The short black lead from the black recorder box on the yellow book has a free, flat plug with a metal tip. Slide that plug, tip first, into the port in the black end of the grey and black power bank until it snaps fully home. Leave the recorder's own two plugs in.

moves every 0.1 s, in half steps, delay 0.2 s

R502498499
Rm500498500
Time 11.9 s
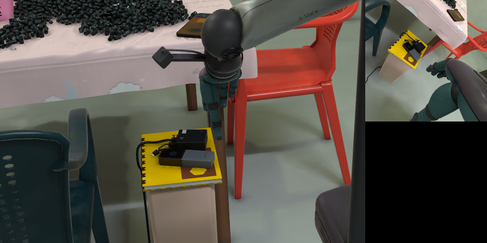C528 R506634502500600500490500600096t515488623i521606624m504606625r487607622l472604602e593548465

Ri498500500m500481499r500489501l500498501
Ri496500500m500456485r500458494l502476507
Ri495500500m502444462r502436467l506446496
Rm502458456r503448447l507438468
Ri498500500m502482468r502476456l504462454
Rm501496486l502488462
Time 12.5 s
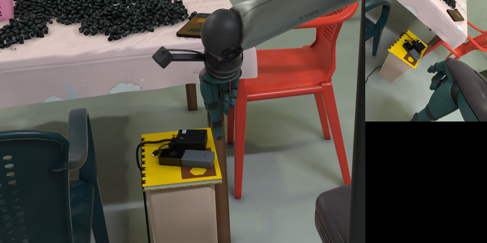C528 R506634502500600500490500600073t515488623i516605624m505548592r489543592l477551598e593548465

Rm500499494l500500484
Rm500500496r500501495l501500495
R501500502m500500497r500500498
R497498503501500504500r500500498
R490496509504500507500r500500498l500500499
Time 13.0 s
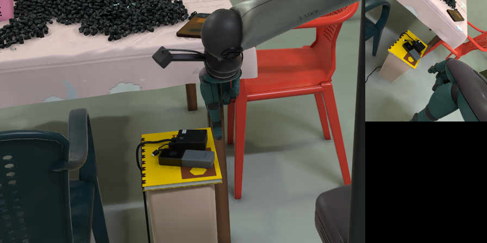C528 R506634502500600500490500600072t515488623i516605624m506544575r490540568l479539560e593548465

R484492515507500510500r500500498
R473488522513498515500
R464482527515498523500
R454478530518496528500
R445472533520492532500
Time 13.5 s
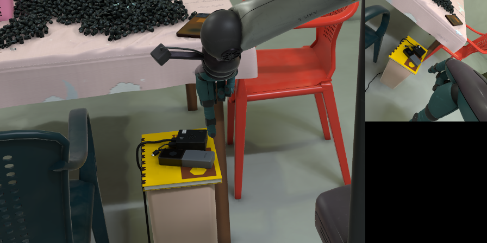C528 R502632506492600506490493599072t515488623i516605624m506544575r490540566l479539559e592548466

R436468531519490536500
R429462529520486540500
R423458522518482543500
R419456515517478545500
R416454505513474546500
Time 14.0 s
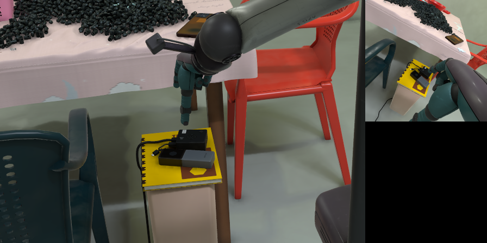C528 R488626512468593517487478597072t515488623i516605624m506544575r490540566l479539559e591548467

R418456497511470545500
R420458490508466541500
R427464486504462536500
R434472481501460531500
R446482480496460524500e486502508
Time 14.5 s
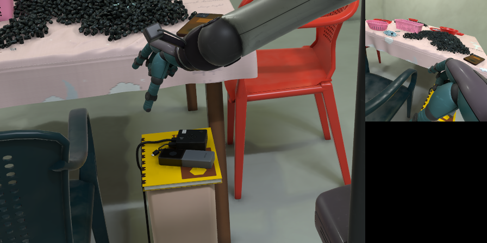C528 R470617512440579514476465590072t515488623i516605624m506544575r490540566l479539559e588548469

R457494481494460516500e486502508
R468506484492462509500e486502508
R481518491490466501500e485502513
R495532497489470491500e485504515
R508546506489474482500e486504517
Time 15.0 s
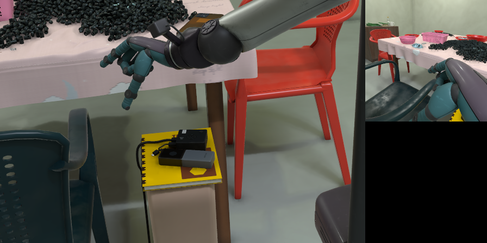C528 R461616508430571494456464583072t515488623i516605624m506544575r490540566l479539559e586549471

R521558515489478476500e486504517
R534566524489484470500
R547574534490492463500
R559578546490498459500e485504515
R567578552493504454500e487504514
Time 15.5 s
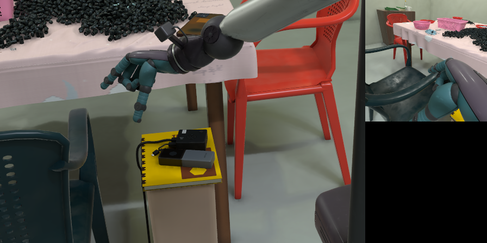C528 R465627511445581479441480578072t515488623i516605624m506544575r490540566l479539559e583549475

R576576563497510453500e488504516
R586570573499516452500e488504516
R590562580503522453500e489504513
R593554584506524457500e489504513
R593544584511526459500e491504511
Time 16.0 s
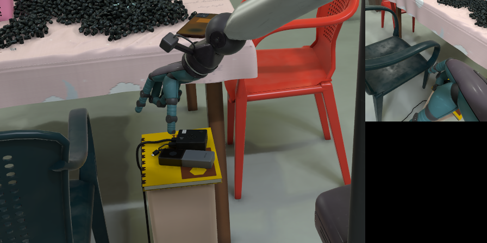C528 R481643523470593478443501582072t515488623i516605624m506544575r490540566l479539559e581550478

R591536584514528463500e491504511
R586526581515528465500e491504511
R580518577516528468500e491504511
R574510570517526472500e492502509
R568504564516522477500e494502508
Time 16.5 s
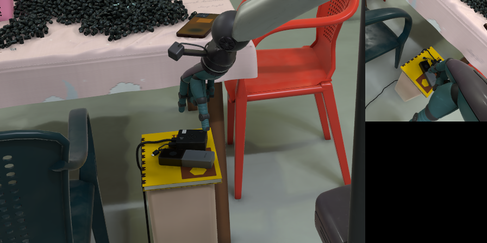C528 R499651540492599489460507592072t515488623i516605624m506544575r490540566l479539559e580551480

R558500556515520481500e495502506
R549498546515516485500e495502506
R538496537511514488500
R529496527510510491500
R520496517
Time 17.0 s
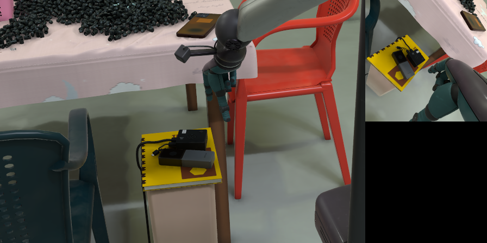C528 R511651551504600499474502597072t515488623i516605624m506544575r490540566l479539559e579551481

hold
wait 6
R504498499
hold
hold
hold
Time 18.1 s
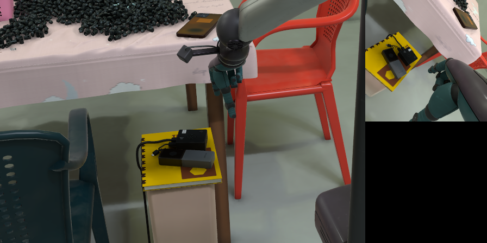C528 R513651553507600501476500597072t515488623i516605624m506544575r490540566l479539559e578551481

R498500501t500501500i500499500
R486508508t500512501i500489501
R471522521502498499500t500511501i500488501
R454538534501496498500t500515501i500485501
R438550545501496498500t500513500i500486500
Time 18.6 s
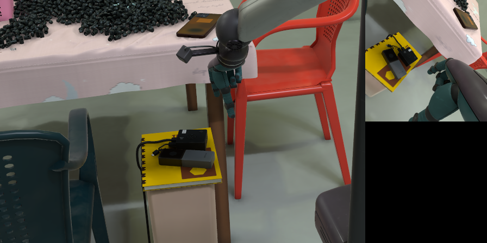C528 R511652555507600502476500597058t515497624i516596625m506544575r490540566l479539559e577552483

R426558555501494496500t500513500i500486500
R419564559503494495500t500513500i500488500
R416566564503492495500t500512500i500488500
R414568562t500510500i500488500
R416566562501492498500t500509500i500489500
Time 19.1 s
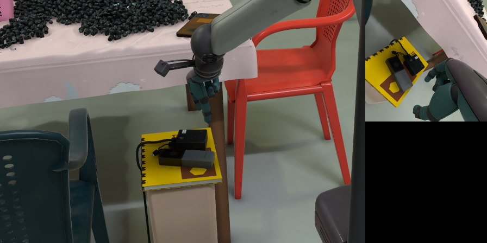C528 R497664566510599502473501596029t515516624i516576625m506544575r490540566l479539559e562561496

R421562558501494498500t500509500i500496500
R428556552503494497500t500508500i499496500
R436550545504494499500t500501499i500496499m500500499
R446542538t500503499i500492499m500500497r500500497l501501498
R457534531502496499500t500501500i500499500m500500499r500501500l500501500
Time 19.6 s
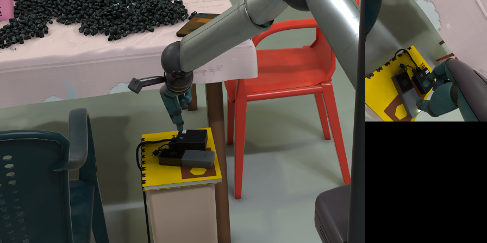C528 R482676577513599504468501595012t515528624i515565625m506544574r490540566l479539559e548576508

R471520521t500506499i500497499m500500499r500501498l500500499
R484510511t500502501i500502501m500500502r500500501l500500501
Rt500501500i500498500m500500501
Rt500498501i500503501
Rt500499500i500501500m500500501
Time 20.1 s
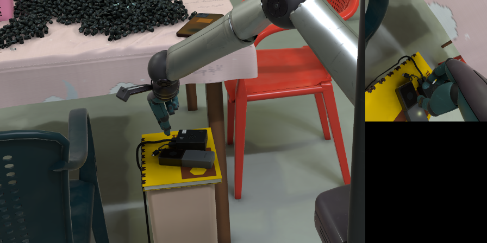C528 R476681582513599504467500594007t515531624i516562625m506544574r490540565l478539559e544583511

hold
R500500500
R493514510501498498500
R482530526503496495500
R472546539502496493500
R466556547504494493500
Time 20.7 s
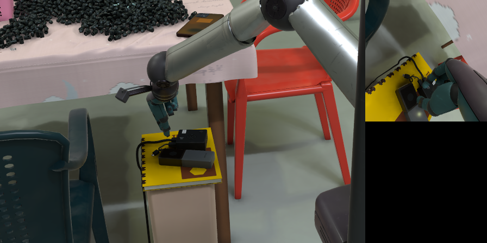C528 R475683583514599505466500594009t515530624i516563625m506544575r490540566l479539559e542585513

R464558548504494493500
R467554543504494493500
R473544535
R479532529503496495500
R488520518
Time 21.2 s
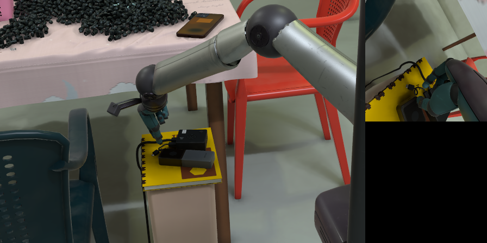C528 R468694593520598507463501593009t515530624i516563625m506544575r490540566l479539559e536602518

hold
hold
hold
hold
R504516501
R508532500e498520509
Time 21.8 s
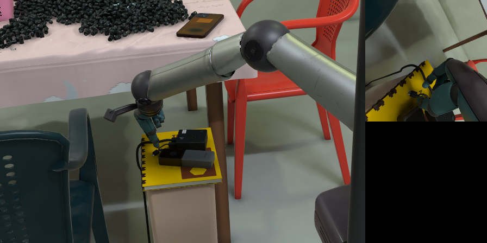C528 R467696595521597508462500592009t515530624i516563625m506544575r490540566l479539559e534606520

R508542500e498524509
R508538500
R504524499
R504514499
hold
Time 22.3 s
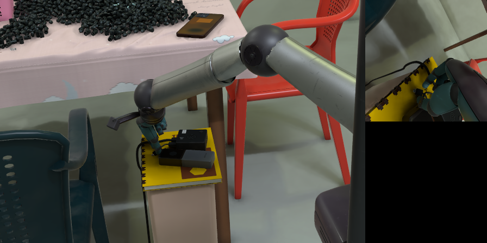C528 R468703595521597508461500592008t515530624i516563625m506544575r490540566l479539559e534610521

Rt500504500i500496500
hold
Rt499504500i500496500
Rt499504500i500495500
Rt500504500i501494500
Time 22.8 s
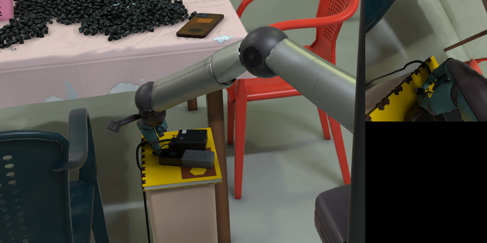C528 R468703595521597509462500592004t515533624i515561626m506544575r490540566l479539559e534610521

Rt500502500i500499500
R503502497t500505499i501493498m500500499
Rt501508498i502490497m500500497r500500497l500500498
hold
Rm500500497r500500497l501500497
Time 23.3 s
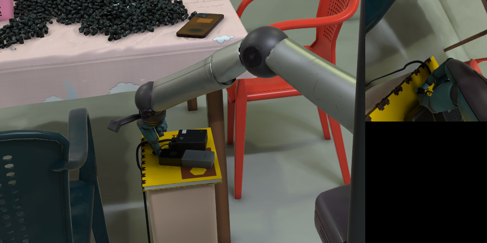C528 R468703595521597509461500592002t515535625i516559626m506544574r490540565l478539559e534610521

Rm500500497r500500497
Rm500500497l501501498
Rt500507498m500500497r500501498l500501498
hold
Rm500500497r500501498l500500499
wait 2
R499502496500492500500
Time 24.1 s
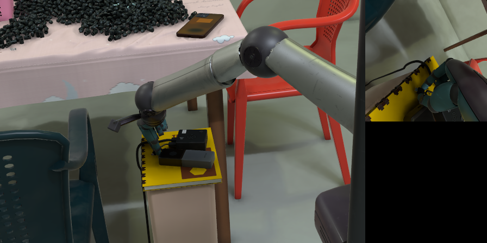C528 R468703595521597509462500592001t515535625i516559626m507544567r490541559l479540554e534610521

R498500494501484498500
R495498491501472498500
R493496490503464495500
R490494488503458495500
R490492488505454494500t500506498i500493498r500501500
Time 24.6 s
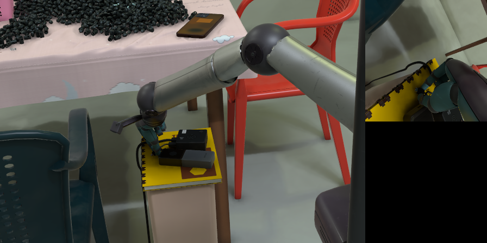C528 R467703595521597512451500587001t515535625i516559626m507544566r490541559l479540554e535608521

R491490490505452494500m500500501
R493490490505450494500r500500501
R493490490505452496500m500500502
R495492491507452496500l500500501
R497496490508452498500
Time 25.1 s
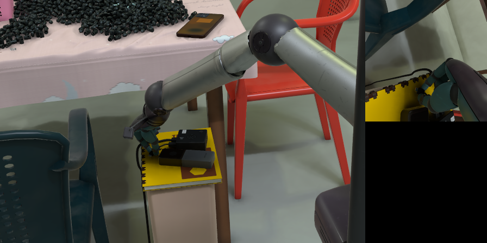C528 R465702593520596522425500567002t515535625i516559626m507544567r490541560l479540554e540604524

R499498490510452497500
R502498491510452497500
R501498489510450497500
R502498491510450497500
R502498491508452498500
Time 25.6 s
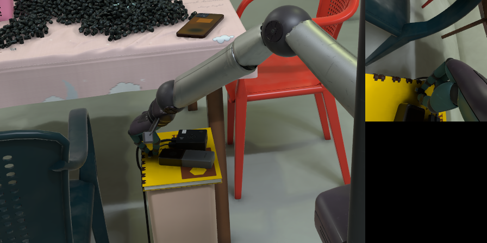C528 R464702592513593533408499538002t515534625i516559626m507544568r490541560l478540555e547603529

R502498493510452497500
R502498493510452499500
R504500493511452501500
R504498493511452501500
R504498493511452503500
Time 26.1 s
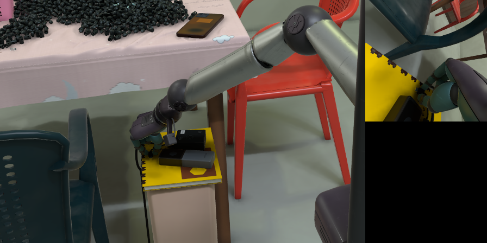C528 R464702591502591542400500506002t515534625i516558626m507544568r490541560l478540555e559608539

R504496493511452503500
R505496494511452503500
R505496494511452503500
R505498496514452504500
R504500499514452504500t500507498i501493498
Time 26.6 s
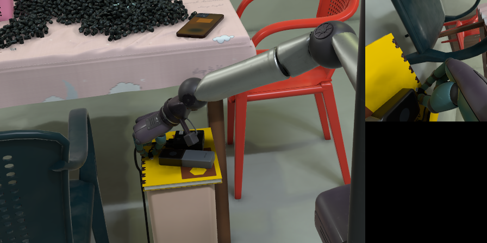C528 R464702589487587547404500473002t515534625i516558626m507544568r490541560l478540555e573622547

R504500501512456507500i501492497m500500499l501500499
R504500501510460507500r500501499
R504500501510466507500i501492498
R504500501508470506500t500506499i501494499
R502500501508476506500
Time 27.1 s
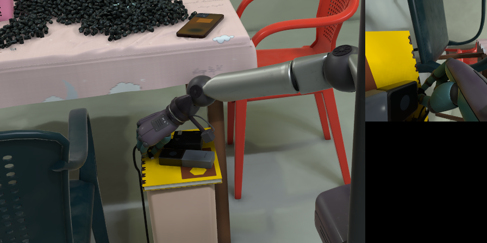C528 R464702590470583548416500446002t515534625i516558626m507544567r490542560l479540554e581637549

R502498499506482505500i501494498r500499501l500500501
Rt500504498i501497498m500500502r499499502
R502498499t500499499i500502499m500499504r500499504l500500502
Rt499496499i499505499m500498504r500499505
Rt499496500i499505500m500499504r500499505l500500502
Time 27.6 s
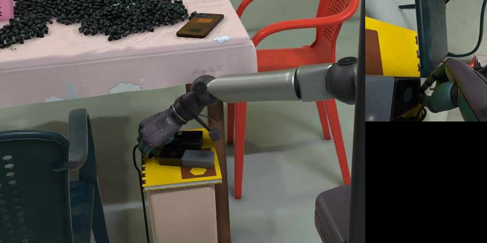C528 R464702590462580547422500437003t516534624i516559626m507544569r490541561l479540555e582642549

Rt499496500r500500502
Rt500498500r500500501l500500502
Rm500501502
hold
Rl500499501
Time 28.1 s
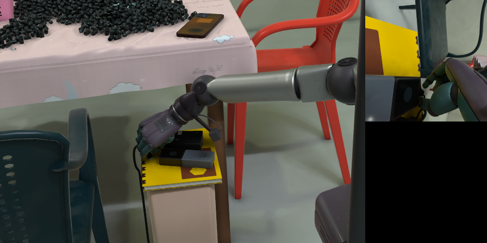C528 R464702590462580546423500437009t515529624i515564625m507543573r490540566l478540558e582642549

hold
hold
R505476494l501500501e507492502
R509456489498504501500e518472503
R511450488496516499500e518456505
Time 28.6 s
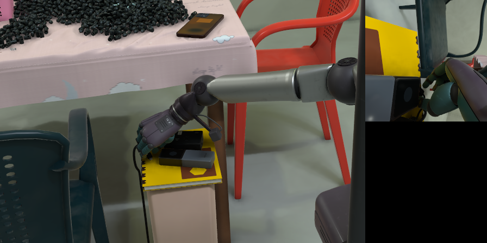C528 R464702590462580546423500437009t515529624i515564626m507543574r490540566l478539559e582642549

R508462491491528498500t500501500
R504478493487538498500
R501486496485542498500
R501490498483544499500
R501492498483546499500
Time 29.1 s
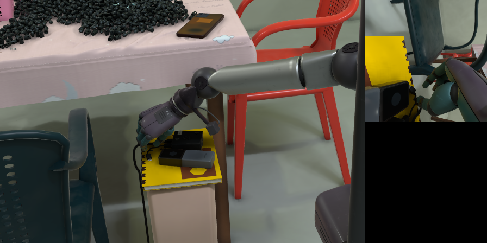C528 R465695588471583547412497452008t515530624i515564626m507543574r490540566l479539560e584631550

R502492499482548497500
R500492500482548497500
R501492502483548499500
R501492502485546498500
R501490502485546498500
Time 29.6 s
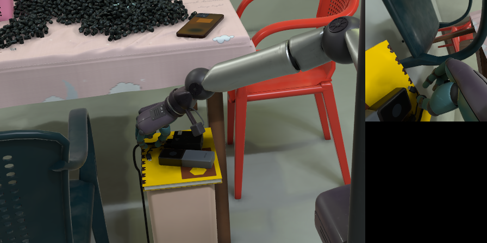C528 R466695588488589543402495483008t515530624i515564626m507543574r490540566l479539560e576614546

R501490502485546498500
R501490502483548499500
R501490502483548499500
R501490502485548498500
R502492501485548498500e450476462
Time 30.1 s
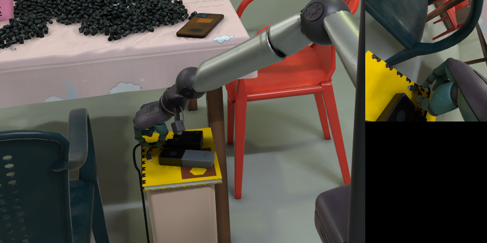C528 R466694588501594534401496515008t515530624i515564626m507543574r490540566l479539560e563601537

R502492501485548500500e455482467
R503492503485546504500e460484470
R502492501486546508500e461482467
R504496501487546512500e463482467
R504496501487546514500
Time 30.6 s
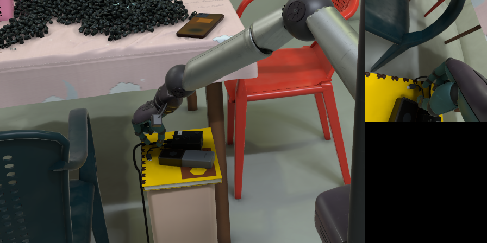C528 R467693588509597522411498546008t515530624i515564626m507543574r490540566l479539560e554596530

R504496501490546515500
R504496501490546515500
R506498498490546515500
R506496498488546516500
R506496498488544516500
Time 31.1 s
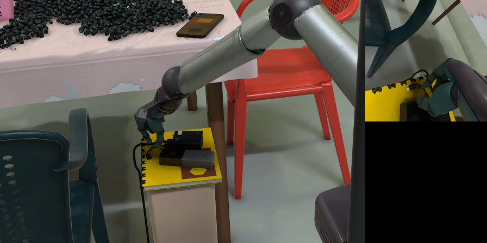C528 R467693588504599511430495572008t515530624i515564626m507543574r490540566l479539560e547593523

R506496500488544516500
R506498500490546515500
R506498498490546515500
R506498498490546515500
R506498500488546518500
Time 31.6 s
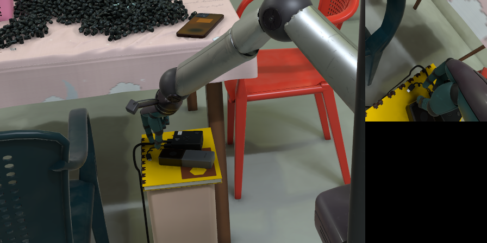C528 R468693587495600503457495590008t515530624i515564626m507543574r490540566l479539560e542591518

R506498500488546518500
R504498501490546517500
R501498498492546515500
R502500499496546514500e472512477
R498502499499546513500
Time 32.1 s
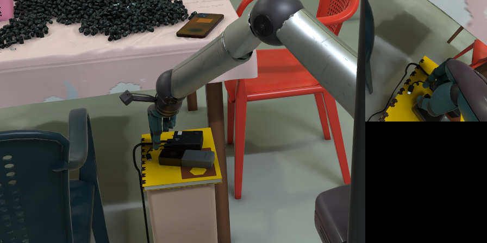C528 R468693587484599499488499599008t515530624i515564626m507543574r490540566l479539560e538592513

R496504501504548513500
R494504500506548513500
R494502500506548513500
R494502500503548512500
R496504499503546512500
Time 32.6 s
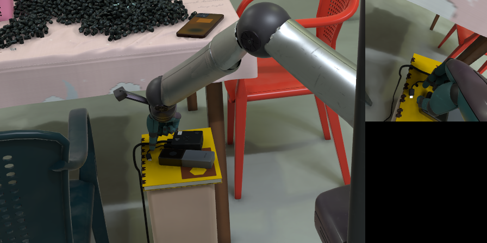C528 R467694588476597507520498598008t515530624i515564626m507543575r490540566l479539560e530595507

R494504502503546512500
R494504500503544512500
R494502500505540511500
R496502499505534509500
R498502499504530507500
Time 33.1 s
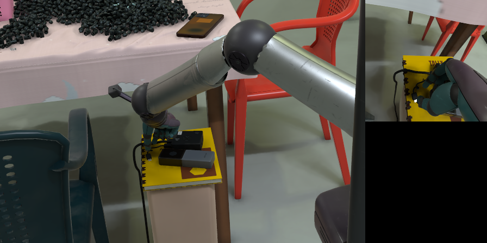C528 R465695589472594517550499587008t515530624i515564626m507543575r490540566l479539560e525601503

R498502499502524506500
R498500499501518504500
R500500500501512504500
R500498500501506502500
hold
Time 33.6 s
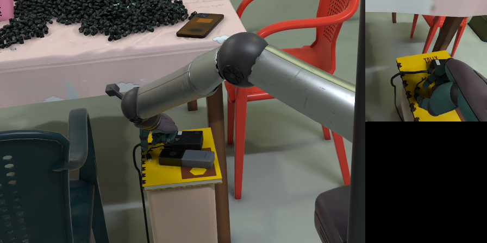C528 R465696589471593524563500578008t515530624i515564626m507543574r490540566l479539560e522606502

hold
hold
R502500499501506502500
R499504498502514501500
R498506499503522503500
R495510497505528503500
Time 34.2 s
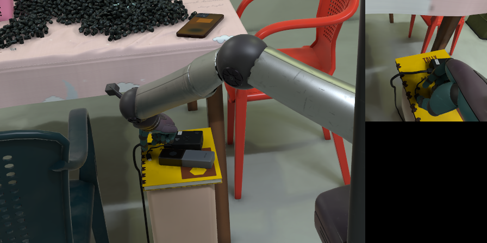C528 R465696589472593525566500575008t515530624i515564626m507543575r490540566l479539560e522607502

R496510499505532503500
R495512497506534505500
R496512499506534505500
R496512499504532505500
R498512499503528503500
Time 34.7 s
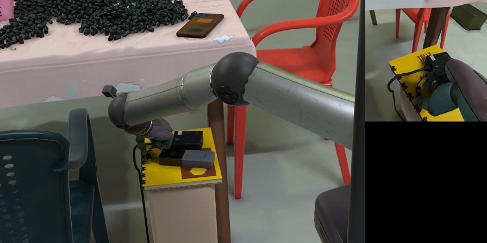C528 R464698589476591534580499560008t515530624i515564626m507543575r490540566l479539560e519617503

R498514499503524503500
R499520498502516501500
R499524498
R502518499
hold
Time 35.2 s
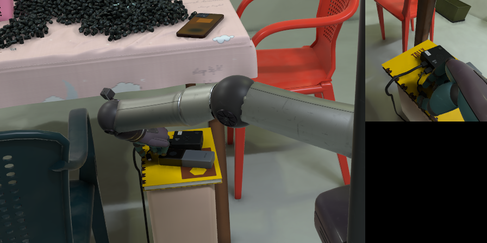C528 R463702590480590539588500547008t515530624i515564626m507543575r490540566l479539560e518629505

R502502499
Rt500504500i501495500
hold
Ri501494500
Rt499504500i500494500
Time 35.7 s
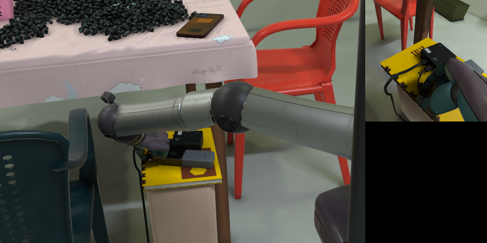C528 R463703590480590539589500546004t515533624i516561626m507543575r490540566l479539560e518630505

Rt500501500i500497499
Rt500506498i501492497m500500497r500500498l500500498
Rt501508498i502492497r500500497
Ri501492498m500500497l500500497
Rm500500497r500500497
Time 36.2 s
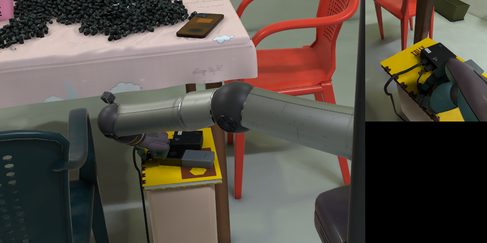C528 R463703590480590539589500546002t515534624i516558625m507544572r490540564l479539558e518630505

Rm500500497r500500497l500500498
Rm500500497l500500498
hold
Rm500500497r500501498l500501498
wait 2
R502492499498494499500
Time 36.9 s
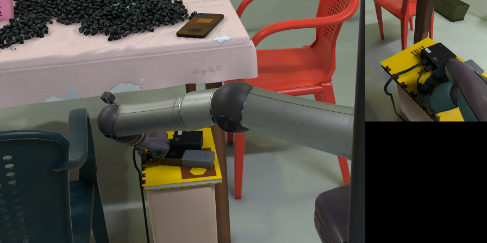C528 R463703590480590539589500547002t515534624i516558626m507544567r490541559l478540554e518630505

R502486499496488495500
R502486501491478490500
R505490503488470487500
R506494505487462485500
R504494505487458483500
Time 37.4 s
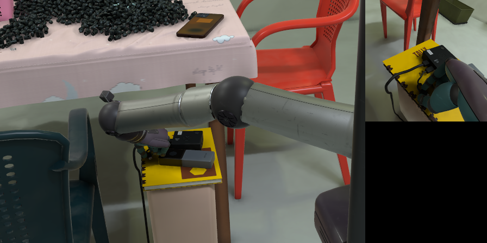C528 R463702590480592533583498555002t515534624i516558626m507544566r490541559l478541554e518626505

R503496503485456484500
R504496505484456482500
R504496505484456482500
R504496505485458484500
R503496503485460485500
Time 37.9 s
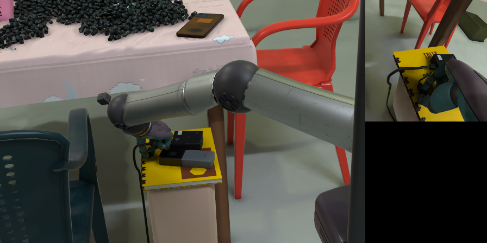C528 R464702590484597518563496577002t515534624i516558626m507544566r490541559l478541554e520619506

R503496503488464487500e517484524
R503498503488468487500
R503498503490472488500
R504496501493478491500
R510496497494484495500
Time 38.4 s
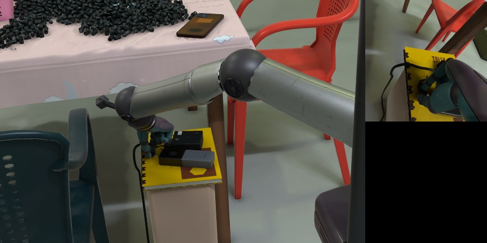C528 R465702591491599505542499591002t515534624i516558626m507544566r490541559l478541554e524616510

R510498497
hold
hold
hold
R504496499
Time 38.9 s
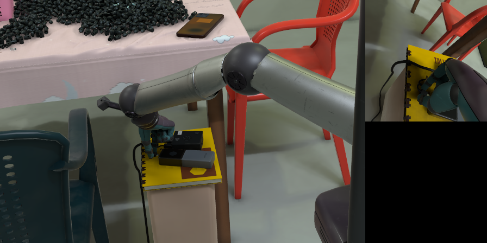C528 R466702591493600502536500593002t515534624i516558626m507544566r490541559l478541554e525614511

R506496498
R508496498
hold
R508498498
R508498498
R508498498
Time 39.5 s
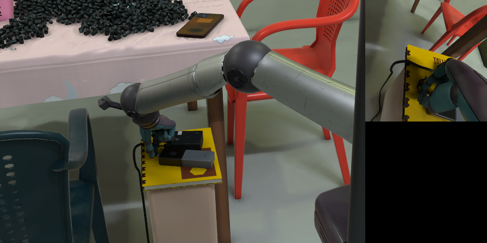C528 R467702590493600502536500593002t515534625i516558626m507544566r490541559l478541554e525612511

R506498498499500498500
R506498498
R506498498
hold
hold
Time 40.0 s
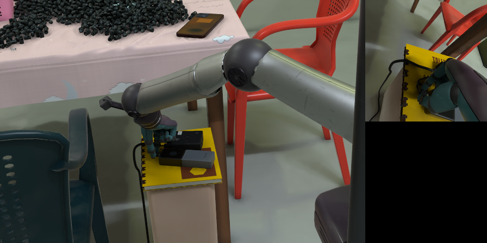C528 R468702590494600502536500593002t515534625i516558626m507544566r490541559l478541554e525612511

hold
Rt500505499i501494499r500501500
Rt500502500i500498500r500501500
Rt500499500i500501500r500499500
Rt500497500i499503500r500499500
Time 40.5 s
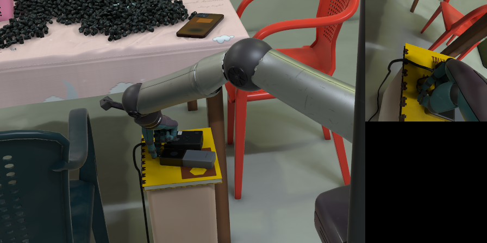C528 R468702590494600502536500593002t515533625i516558626m507544566r491541559l478541554e525612511

Rt500495499i499505499
Rt500493499i499508499m500499503r500500502l500499502
Rt500496499i499506499m500498504r500500504l500499504
Rt500499500i500503500m500498504
Rt500502500m499500502r499500503l501500504
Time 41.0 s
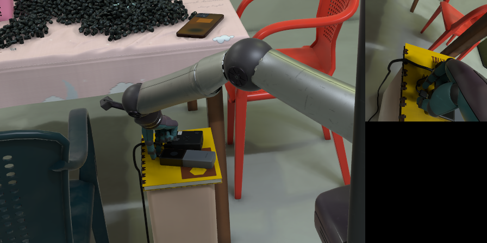C528 R468702590494600502536500593012t515527624i515565625m507543569r491540561l478540555e525612511

Rm499500502l500500502
Rm500500502r500500502
Rm500500502r500500502l500500501
Rm500501502
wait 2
R501474498500498500500m500501501
R501452498502494499500t500493501i500506500m500501501
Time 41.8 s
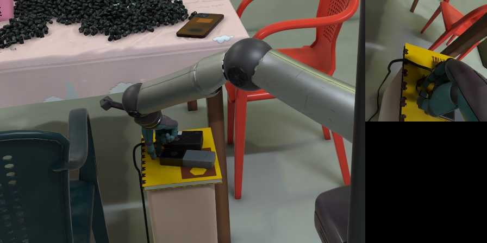C528 R468702590494600502536500593011t515528624i515566626m506543573r490540566l478539560e525612511

R501446498502484499500t500488501i500511500
R502458499501472498500t500489500
R500474500499460496500
R500486500499454496500
R502492499501452496500
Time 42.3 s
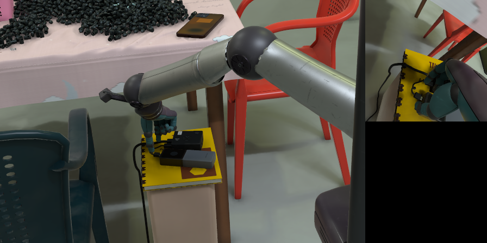C528 R468694590495600502524500597027t515517624i515576626m506543574r490540566l478539560e528604510

R502492499501452496500
R499494498500450494500
R500494500500450494500
R502496499500450494500
R501494498498452492500
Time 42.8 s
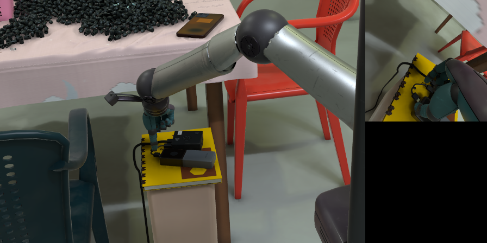C528 R468694590499600500490500600028t515517624i515577626m506543574r490540566l478539560e533598513

R501496496497452490500
R501498496499452488500
R501500496498452486500
R501500496498452484500
R501500496498454484500
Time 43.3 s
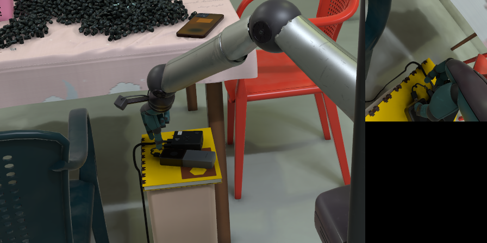C528 R468693590506600500458503591028t515517624i515577626m506543574r490540566l478539560e540596518

R500500494498454484500
R500500494498454484500
R500502494497454482500
R500502494497454482500
R500500494498452484500
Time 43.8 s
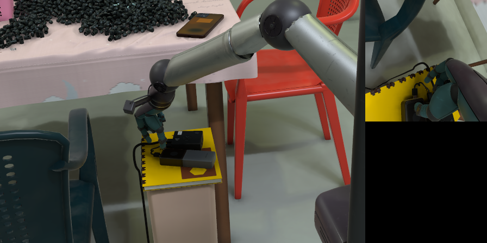C528 R468694589518598502432511573028t515517624i515577626m506543574r490540566l478539560e545599525

R502502493498452484500
R500502494498452484500
R500502494498454484500
R500502492498454484500
R502500493498458484500
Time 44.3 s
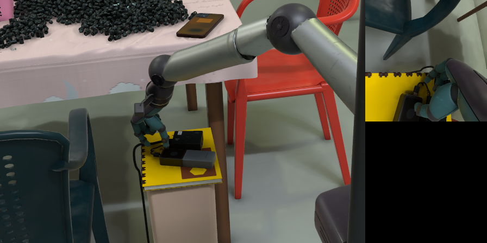C528 R469695588528596508414521547028t515517624i515577626m506543574r490540566l478539560e548604530

R502502493498462486500
R502500493497466488500
R501500496497470490500
R501500496498476492500
R501498496498482494500
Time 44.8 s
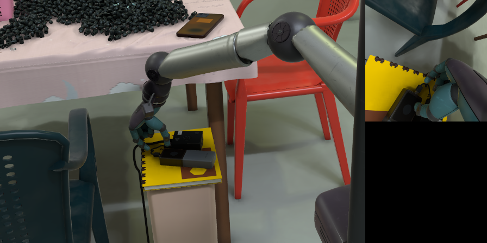C528 R469695587534593514408531523028t515517624i515577626m506543574r490540566l478539560e548609532

hold
hold
hold
hold
hold
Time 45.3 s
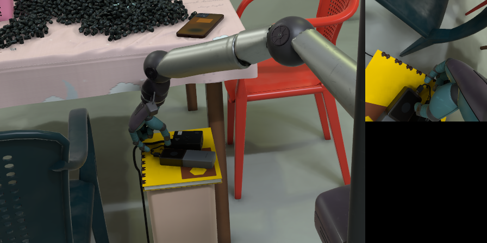C528 R469695587536592516407533515028t515517624i515577626m506543574r490540566l478539560e548610533

R504502501496494501500
R507504504493490504500
R512508507488486508500
R513508509486484510500
R512514507486486510500
R510518505490488507500
R508518506
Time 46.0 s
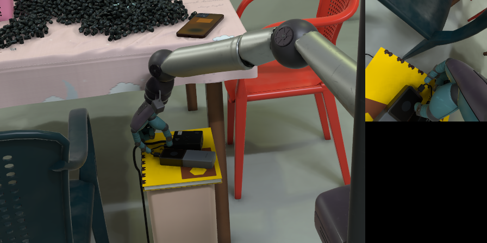C528 R470697588531594513405530506028t515517624i515577626m506543574r490540566l478539560e552614536

R504518507
R502524506
R499530504
R498528501
hold
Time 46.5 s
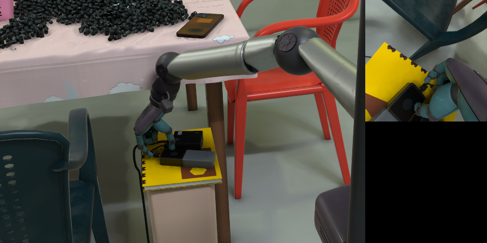C528 R471700589528595511404528501030t515515624i515577626m506543574r490540566l478539560e552619537

Rt500505501
Rt501507501
Rt501509501
R509524502499500504500t501510500
Rt501511500
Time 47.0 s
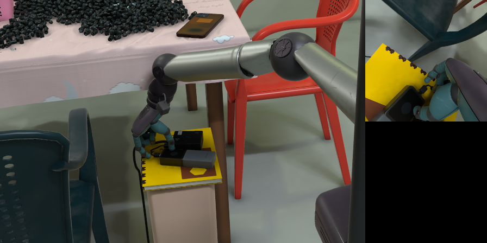C528 R469701589530595511404530502034t514511625i515577626m506543574r490540566l478539560e549620536

Rt501512500
Rt501509500i500495500
Rt501507500
Rt501506500i500494500
Ri499494500
Rt500506500i499494500
Ri500493500
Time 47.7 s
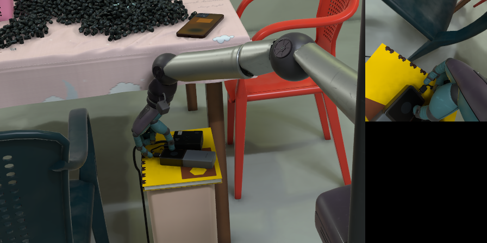C528 R470701589530595511404530502031t515511625i515572626m506543574r490540566l478539560e549620536

R511524501t501504500i501495499
Rt501508499i501493498m500500498r500500498l501500498
Rm500500497r500500497
Rm500500497l500500497
Rt501509500m500500497r500500497
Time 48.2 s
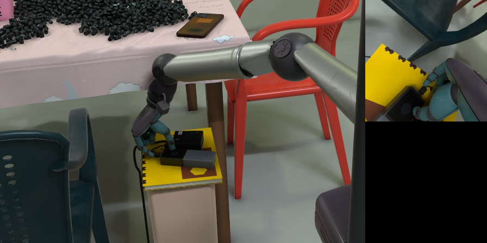C528 R469701589529595511404529502031t514509624i515567625m506544573r490540565l479539559e550620537

Rm500500497r500501498l500500498
Rr500501498l500501498
hold
hold
hold
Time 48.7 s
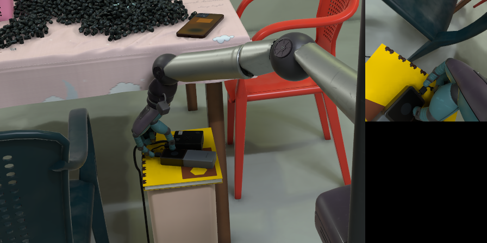C528 R470701589529595511404529502031t514509624i515567625m507544569r490541561l479540555e550620537

Rl501500500
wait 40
R509524502500502500500
R509524502499504496500t501515500i501489498
Rt502524497i503481494m500500499r500500499l500500499
Rt503532495i505474491m500500497r500501498l500500498
R509522502501500502500i504475491m500500497r500501497
Rm500500497l500501498
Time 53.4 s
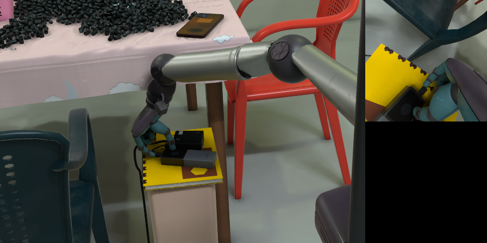C528 R470701589532594510405532503030t514509624i515566625m507544568r490541560l479540555e548621536

R510524499t503531494m500501498r500501498l500501498
Ri504480492m500501498r500501498
Rt504531494i504480492
Ri504479492m500501499
Rt504530494l500500499
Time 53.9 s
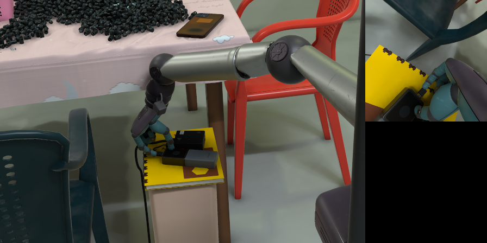C528 R469701589532594510405532504024t512513624i516561624m507544564r490543557l478542552e548621535

hold
Rt504530494i501480492
Rt504526495i501483493
Rt504520497i501489496m500500501l501500501
Rt503514499i501494499m500499502r500499501l501500502
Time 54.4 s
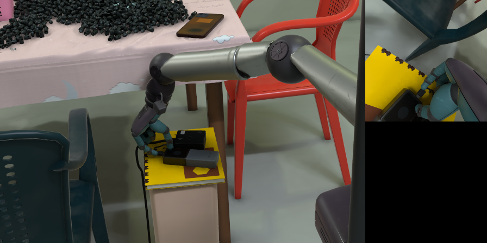C528 R469701589532594511405532504020t512516624i516557623m507545563r490543556l478541551e548621535

Rt503509500i500498500m500499503r500499503l501499503
Rt503510500i500497500m500499504r500499504l500499503
Ri501495499m500499504l500499503
Rt504511499i501493498r500499502
Rt504513499i501491498
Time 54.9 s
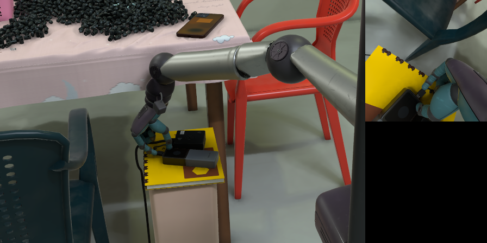C528 R469700589532594511405532504019t512518624i516560625m507544567r490542560l478540554e548621535

Rt504514498i501490497
Rt504515498i502489496m500501499l501500499
Rt504517498i502487496r499500499
Rt504518497i502486495
Rt504519497i502485495m500500499r500501499
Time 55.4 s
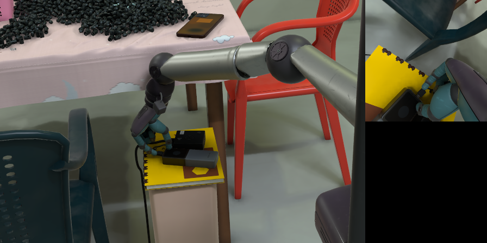C528 R469700589532594511405532504018t512518624i516559625m507544568r490541561l479540555e548621535

Rt504520496i503484494r500501499l500501499
Rt504522496i503483494m500500499r500501499
Rt504523496i503482493m500500499r500501498
Rt504524495m500500498l500500499
Rt505525495i504480492
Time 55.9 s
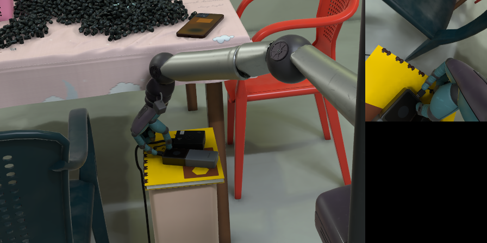C528 R469700589532594511405532504018t512518624i516559625m507544567r490542559l478541554e548621535

Rt505527494i504479491r500500499l500500499
Rt505528494m500501499
Ri500479491r500500499l500501499
Rt504520496i499488495
Rt504514498i497494498m500500501r499500500l501500500
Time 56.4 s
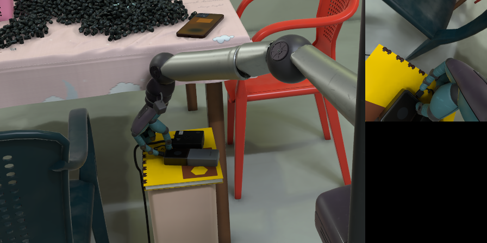C528 R469700589532594511405532504013t512521624i520553624m507545564r490542558l478541552e548621535

Rt503509499i496498499m500499502r500500502l501499502
Rm499499503r500499503l501498503
Ri500496499m499499503r500499503
Rt505509499m500500503r500499502l500499502
Rm500500502r500500502
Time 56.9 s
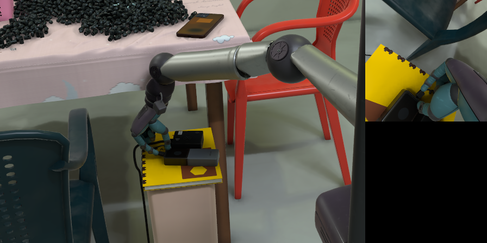C528 R469701589532594511405532504013t511521624i517555624m506544567r490542559l479540554e548621535

hold
Rm500500501r500500501
hold
hold
hold
hold
Rl501500501
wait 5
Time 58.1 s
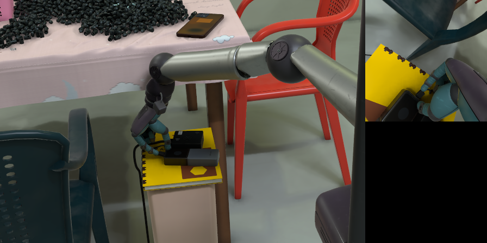C528 R469701589532594511405532504013t511521624i517555625m506544570r490541562l479540556e548621535

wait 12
R511522501
R509516502
R509508502t505506500i500502500m500500501r500500501
R509502502t504500501i499513501m500500502r500500502l500500502
R509498502t504496501i499520501m500500502
R506494500t504494501i499520501m500500502r500500502
R508492498499498502500t503493501i499515500m500500502r500500502l500500502
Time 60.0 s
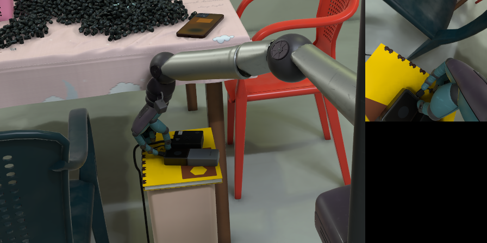C528 R470700589532594510405532503017t513522624i516565625m506544571r490541564l479539558e548620536

R508490498499496504500t502495500i499505499m500500503
R512490497t500498500i499500500r500499501
R513492496502494506500t500501500i500498500m500500501
R513492496502494506500t499501500
R513492496499492504500
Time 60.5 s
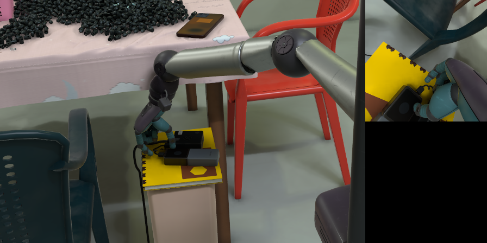C528 R472699589530595510405530501030t516516625i515577626m506544575r490540566l479539560e552617537

R512494499
R508496498
hold
R501498498501500502500
hold
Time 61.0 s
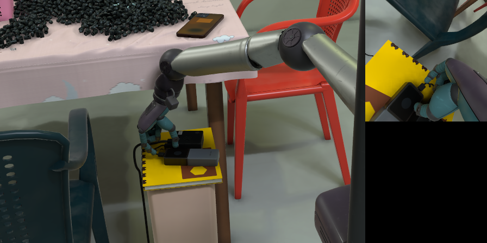C528 R473698589528595511404528498029t515516625i515577625m506544574r490540566l479539560e555615538

hold
hold
R503500497500506500500e505502503
R503502495500512500500
R502502493500516500500
R502502493500518500500
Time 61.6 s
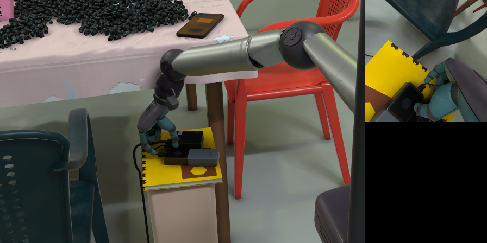C528 R473698588527596511404528499029t515516625i515577625m506544574r490540566l479539560e555615539

R503506497500514500500
R504510501
R502522501
R500532500
R500532500t500501500
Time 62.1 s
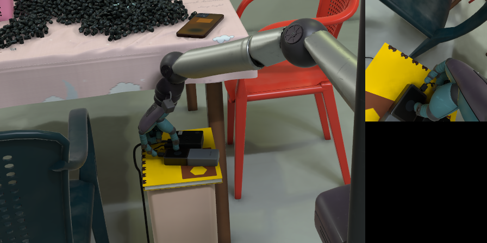C528 R474700588528596508404528508029t515516625i515577625m506544574r490540566l479539560e555614538

hold
Rt501506500
hold
Rt502509500
R510526499t502510500
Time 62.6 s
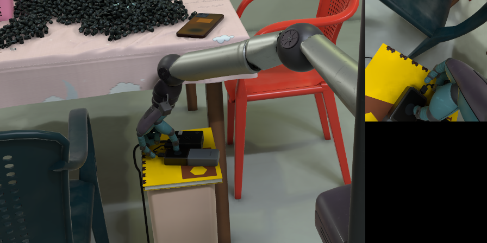C528 R472701588530595508405529509034t514511624i515577625m506544574r490540566l479539560e553616538

Rt502511500
Rt502512500
Rt502511500i500494500
R508528500500500500500t501514500i500488500
R506530500499500496500i500488500
R506530500499500496500t501513500i500491500
Ri500499499
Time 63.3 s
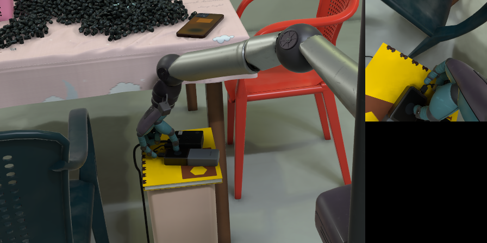C528 R473701588532595508405531509031t514512624i515572626m506544574r490540566l479539560e551617537

hold
Rt502506499i501491498
Rt502517497i503479495m500500498r500500498l500500498
Rt503530494i505468490m500500497r500500497
Rt504541490i506464484m500500497l501500497
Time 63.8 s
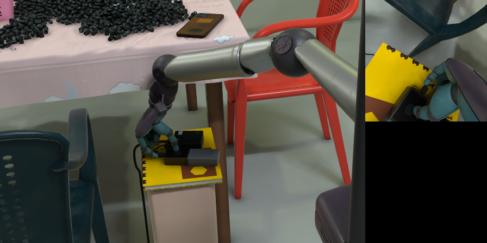C528 R472702588534594508406534510031t514510624i515569625m507544574r490540566l479539560e550618536

Rm500500497r500500497l501501497
Rt505542490i504472486m500500497r500500497
Rt506535493i503480491m500500497r500500497l500500498
Rt505530495i502484494m500500497r500500497l500500498
Rt505525497i502489496m500500497r500501498l500500498
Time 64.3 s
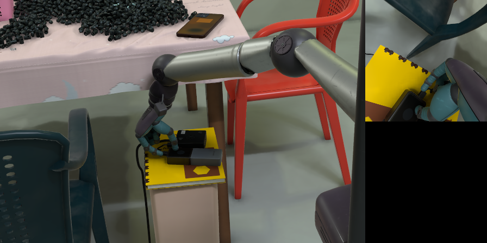C528 R472701588534594508406534510021t511513623i517554622m507544569r490540561l479540556e550618536

Rt505520498i501493498
Rt504514500i500497500m499500500r499501500l500500501
Ri500497500m500500502r499501502
Rt505513499m500500503r500500503l500500502
Rt505514499m500500503
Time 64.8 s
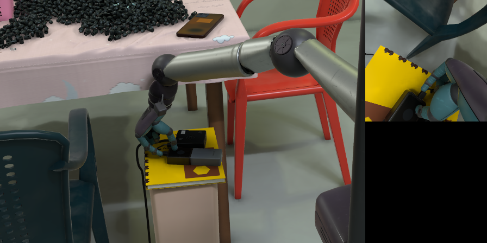C528 R472701588534594508406533510021t511513624i516555624m506544567r490541559l478540554e550618536

Ri501495498l501499501
Rr500500501
hold
Rl500500501
hold
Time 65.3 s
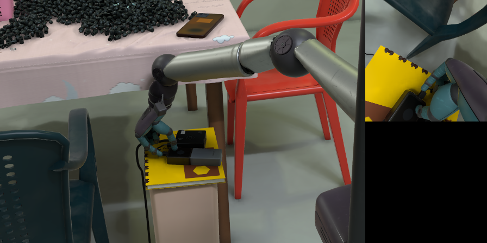C528 R472701588534594508406534510021t511514624i516556625m506544570r490541562l479539556e550618536

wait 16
R509524502
R504522501m500500501
R502516501i500499500r500500501
R502510501t504509500i499510501m500500502r500500502l500500502
R502504501t504503500i499519500m500500502
R502496501t504505501i499514500m500500502r500500502
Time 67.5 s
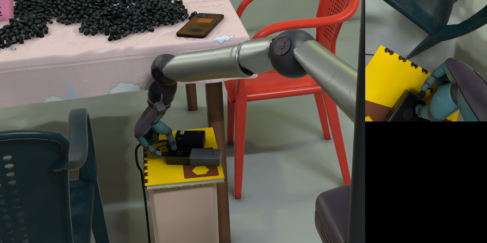C528 R471701588534594508406534510020t511516624i516559625m506544571r490541563l479539557e549618536

R503480497t504491500i499525499m500500502r500500502l500500501
R505462488501500504500t504496501i499511500
R511440474502506508500t502484500i500515500r500499501
R519424457504512513500t500485500i500511500
R530418439508520521500
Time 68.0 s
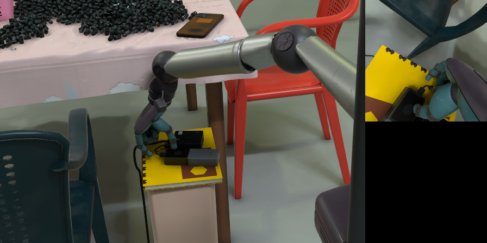C528 R472696587533594508406532510038t516511625i515585625m506544574r490541566l478539559e552613536

R541416424510526526500t499494500
R545418416510530528500
R547424416508530527500
R544432423507526525500
R541440432507524523500
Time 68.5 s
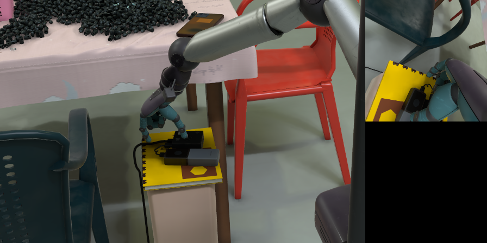C528 R478680573518598510405515527055t515499625i515594625m506544574r490540566l478539559e566584528

R533448443506520519500
R526456453504516515500
R518470470503512510500
hold
hold
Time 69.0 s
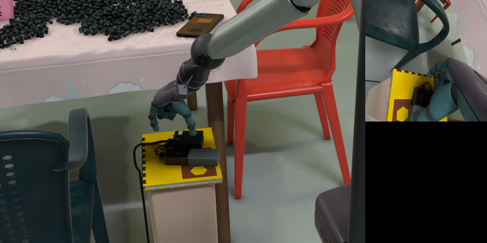C528 R483670562507599513409501541055t515499625i515594625m506544574r490540566l478539559e571568514

R503498497
hold
hold
hold
hold
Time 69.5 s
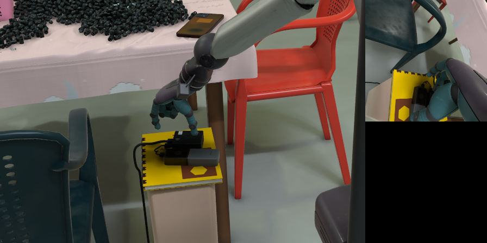C528 R484670562506599513409500542055t515499625i515594625m506544574r490540566l478539559e571567512

hold
hold
hold
hold
hold
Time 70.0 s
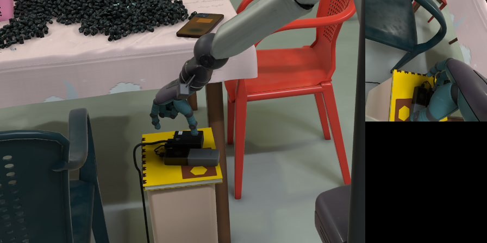C528 R484670562506599513409501542055t515499625i515594625m506544574r490540566l478539559e571567512

done
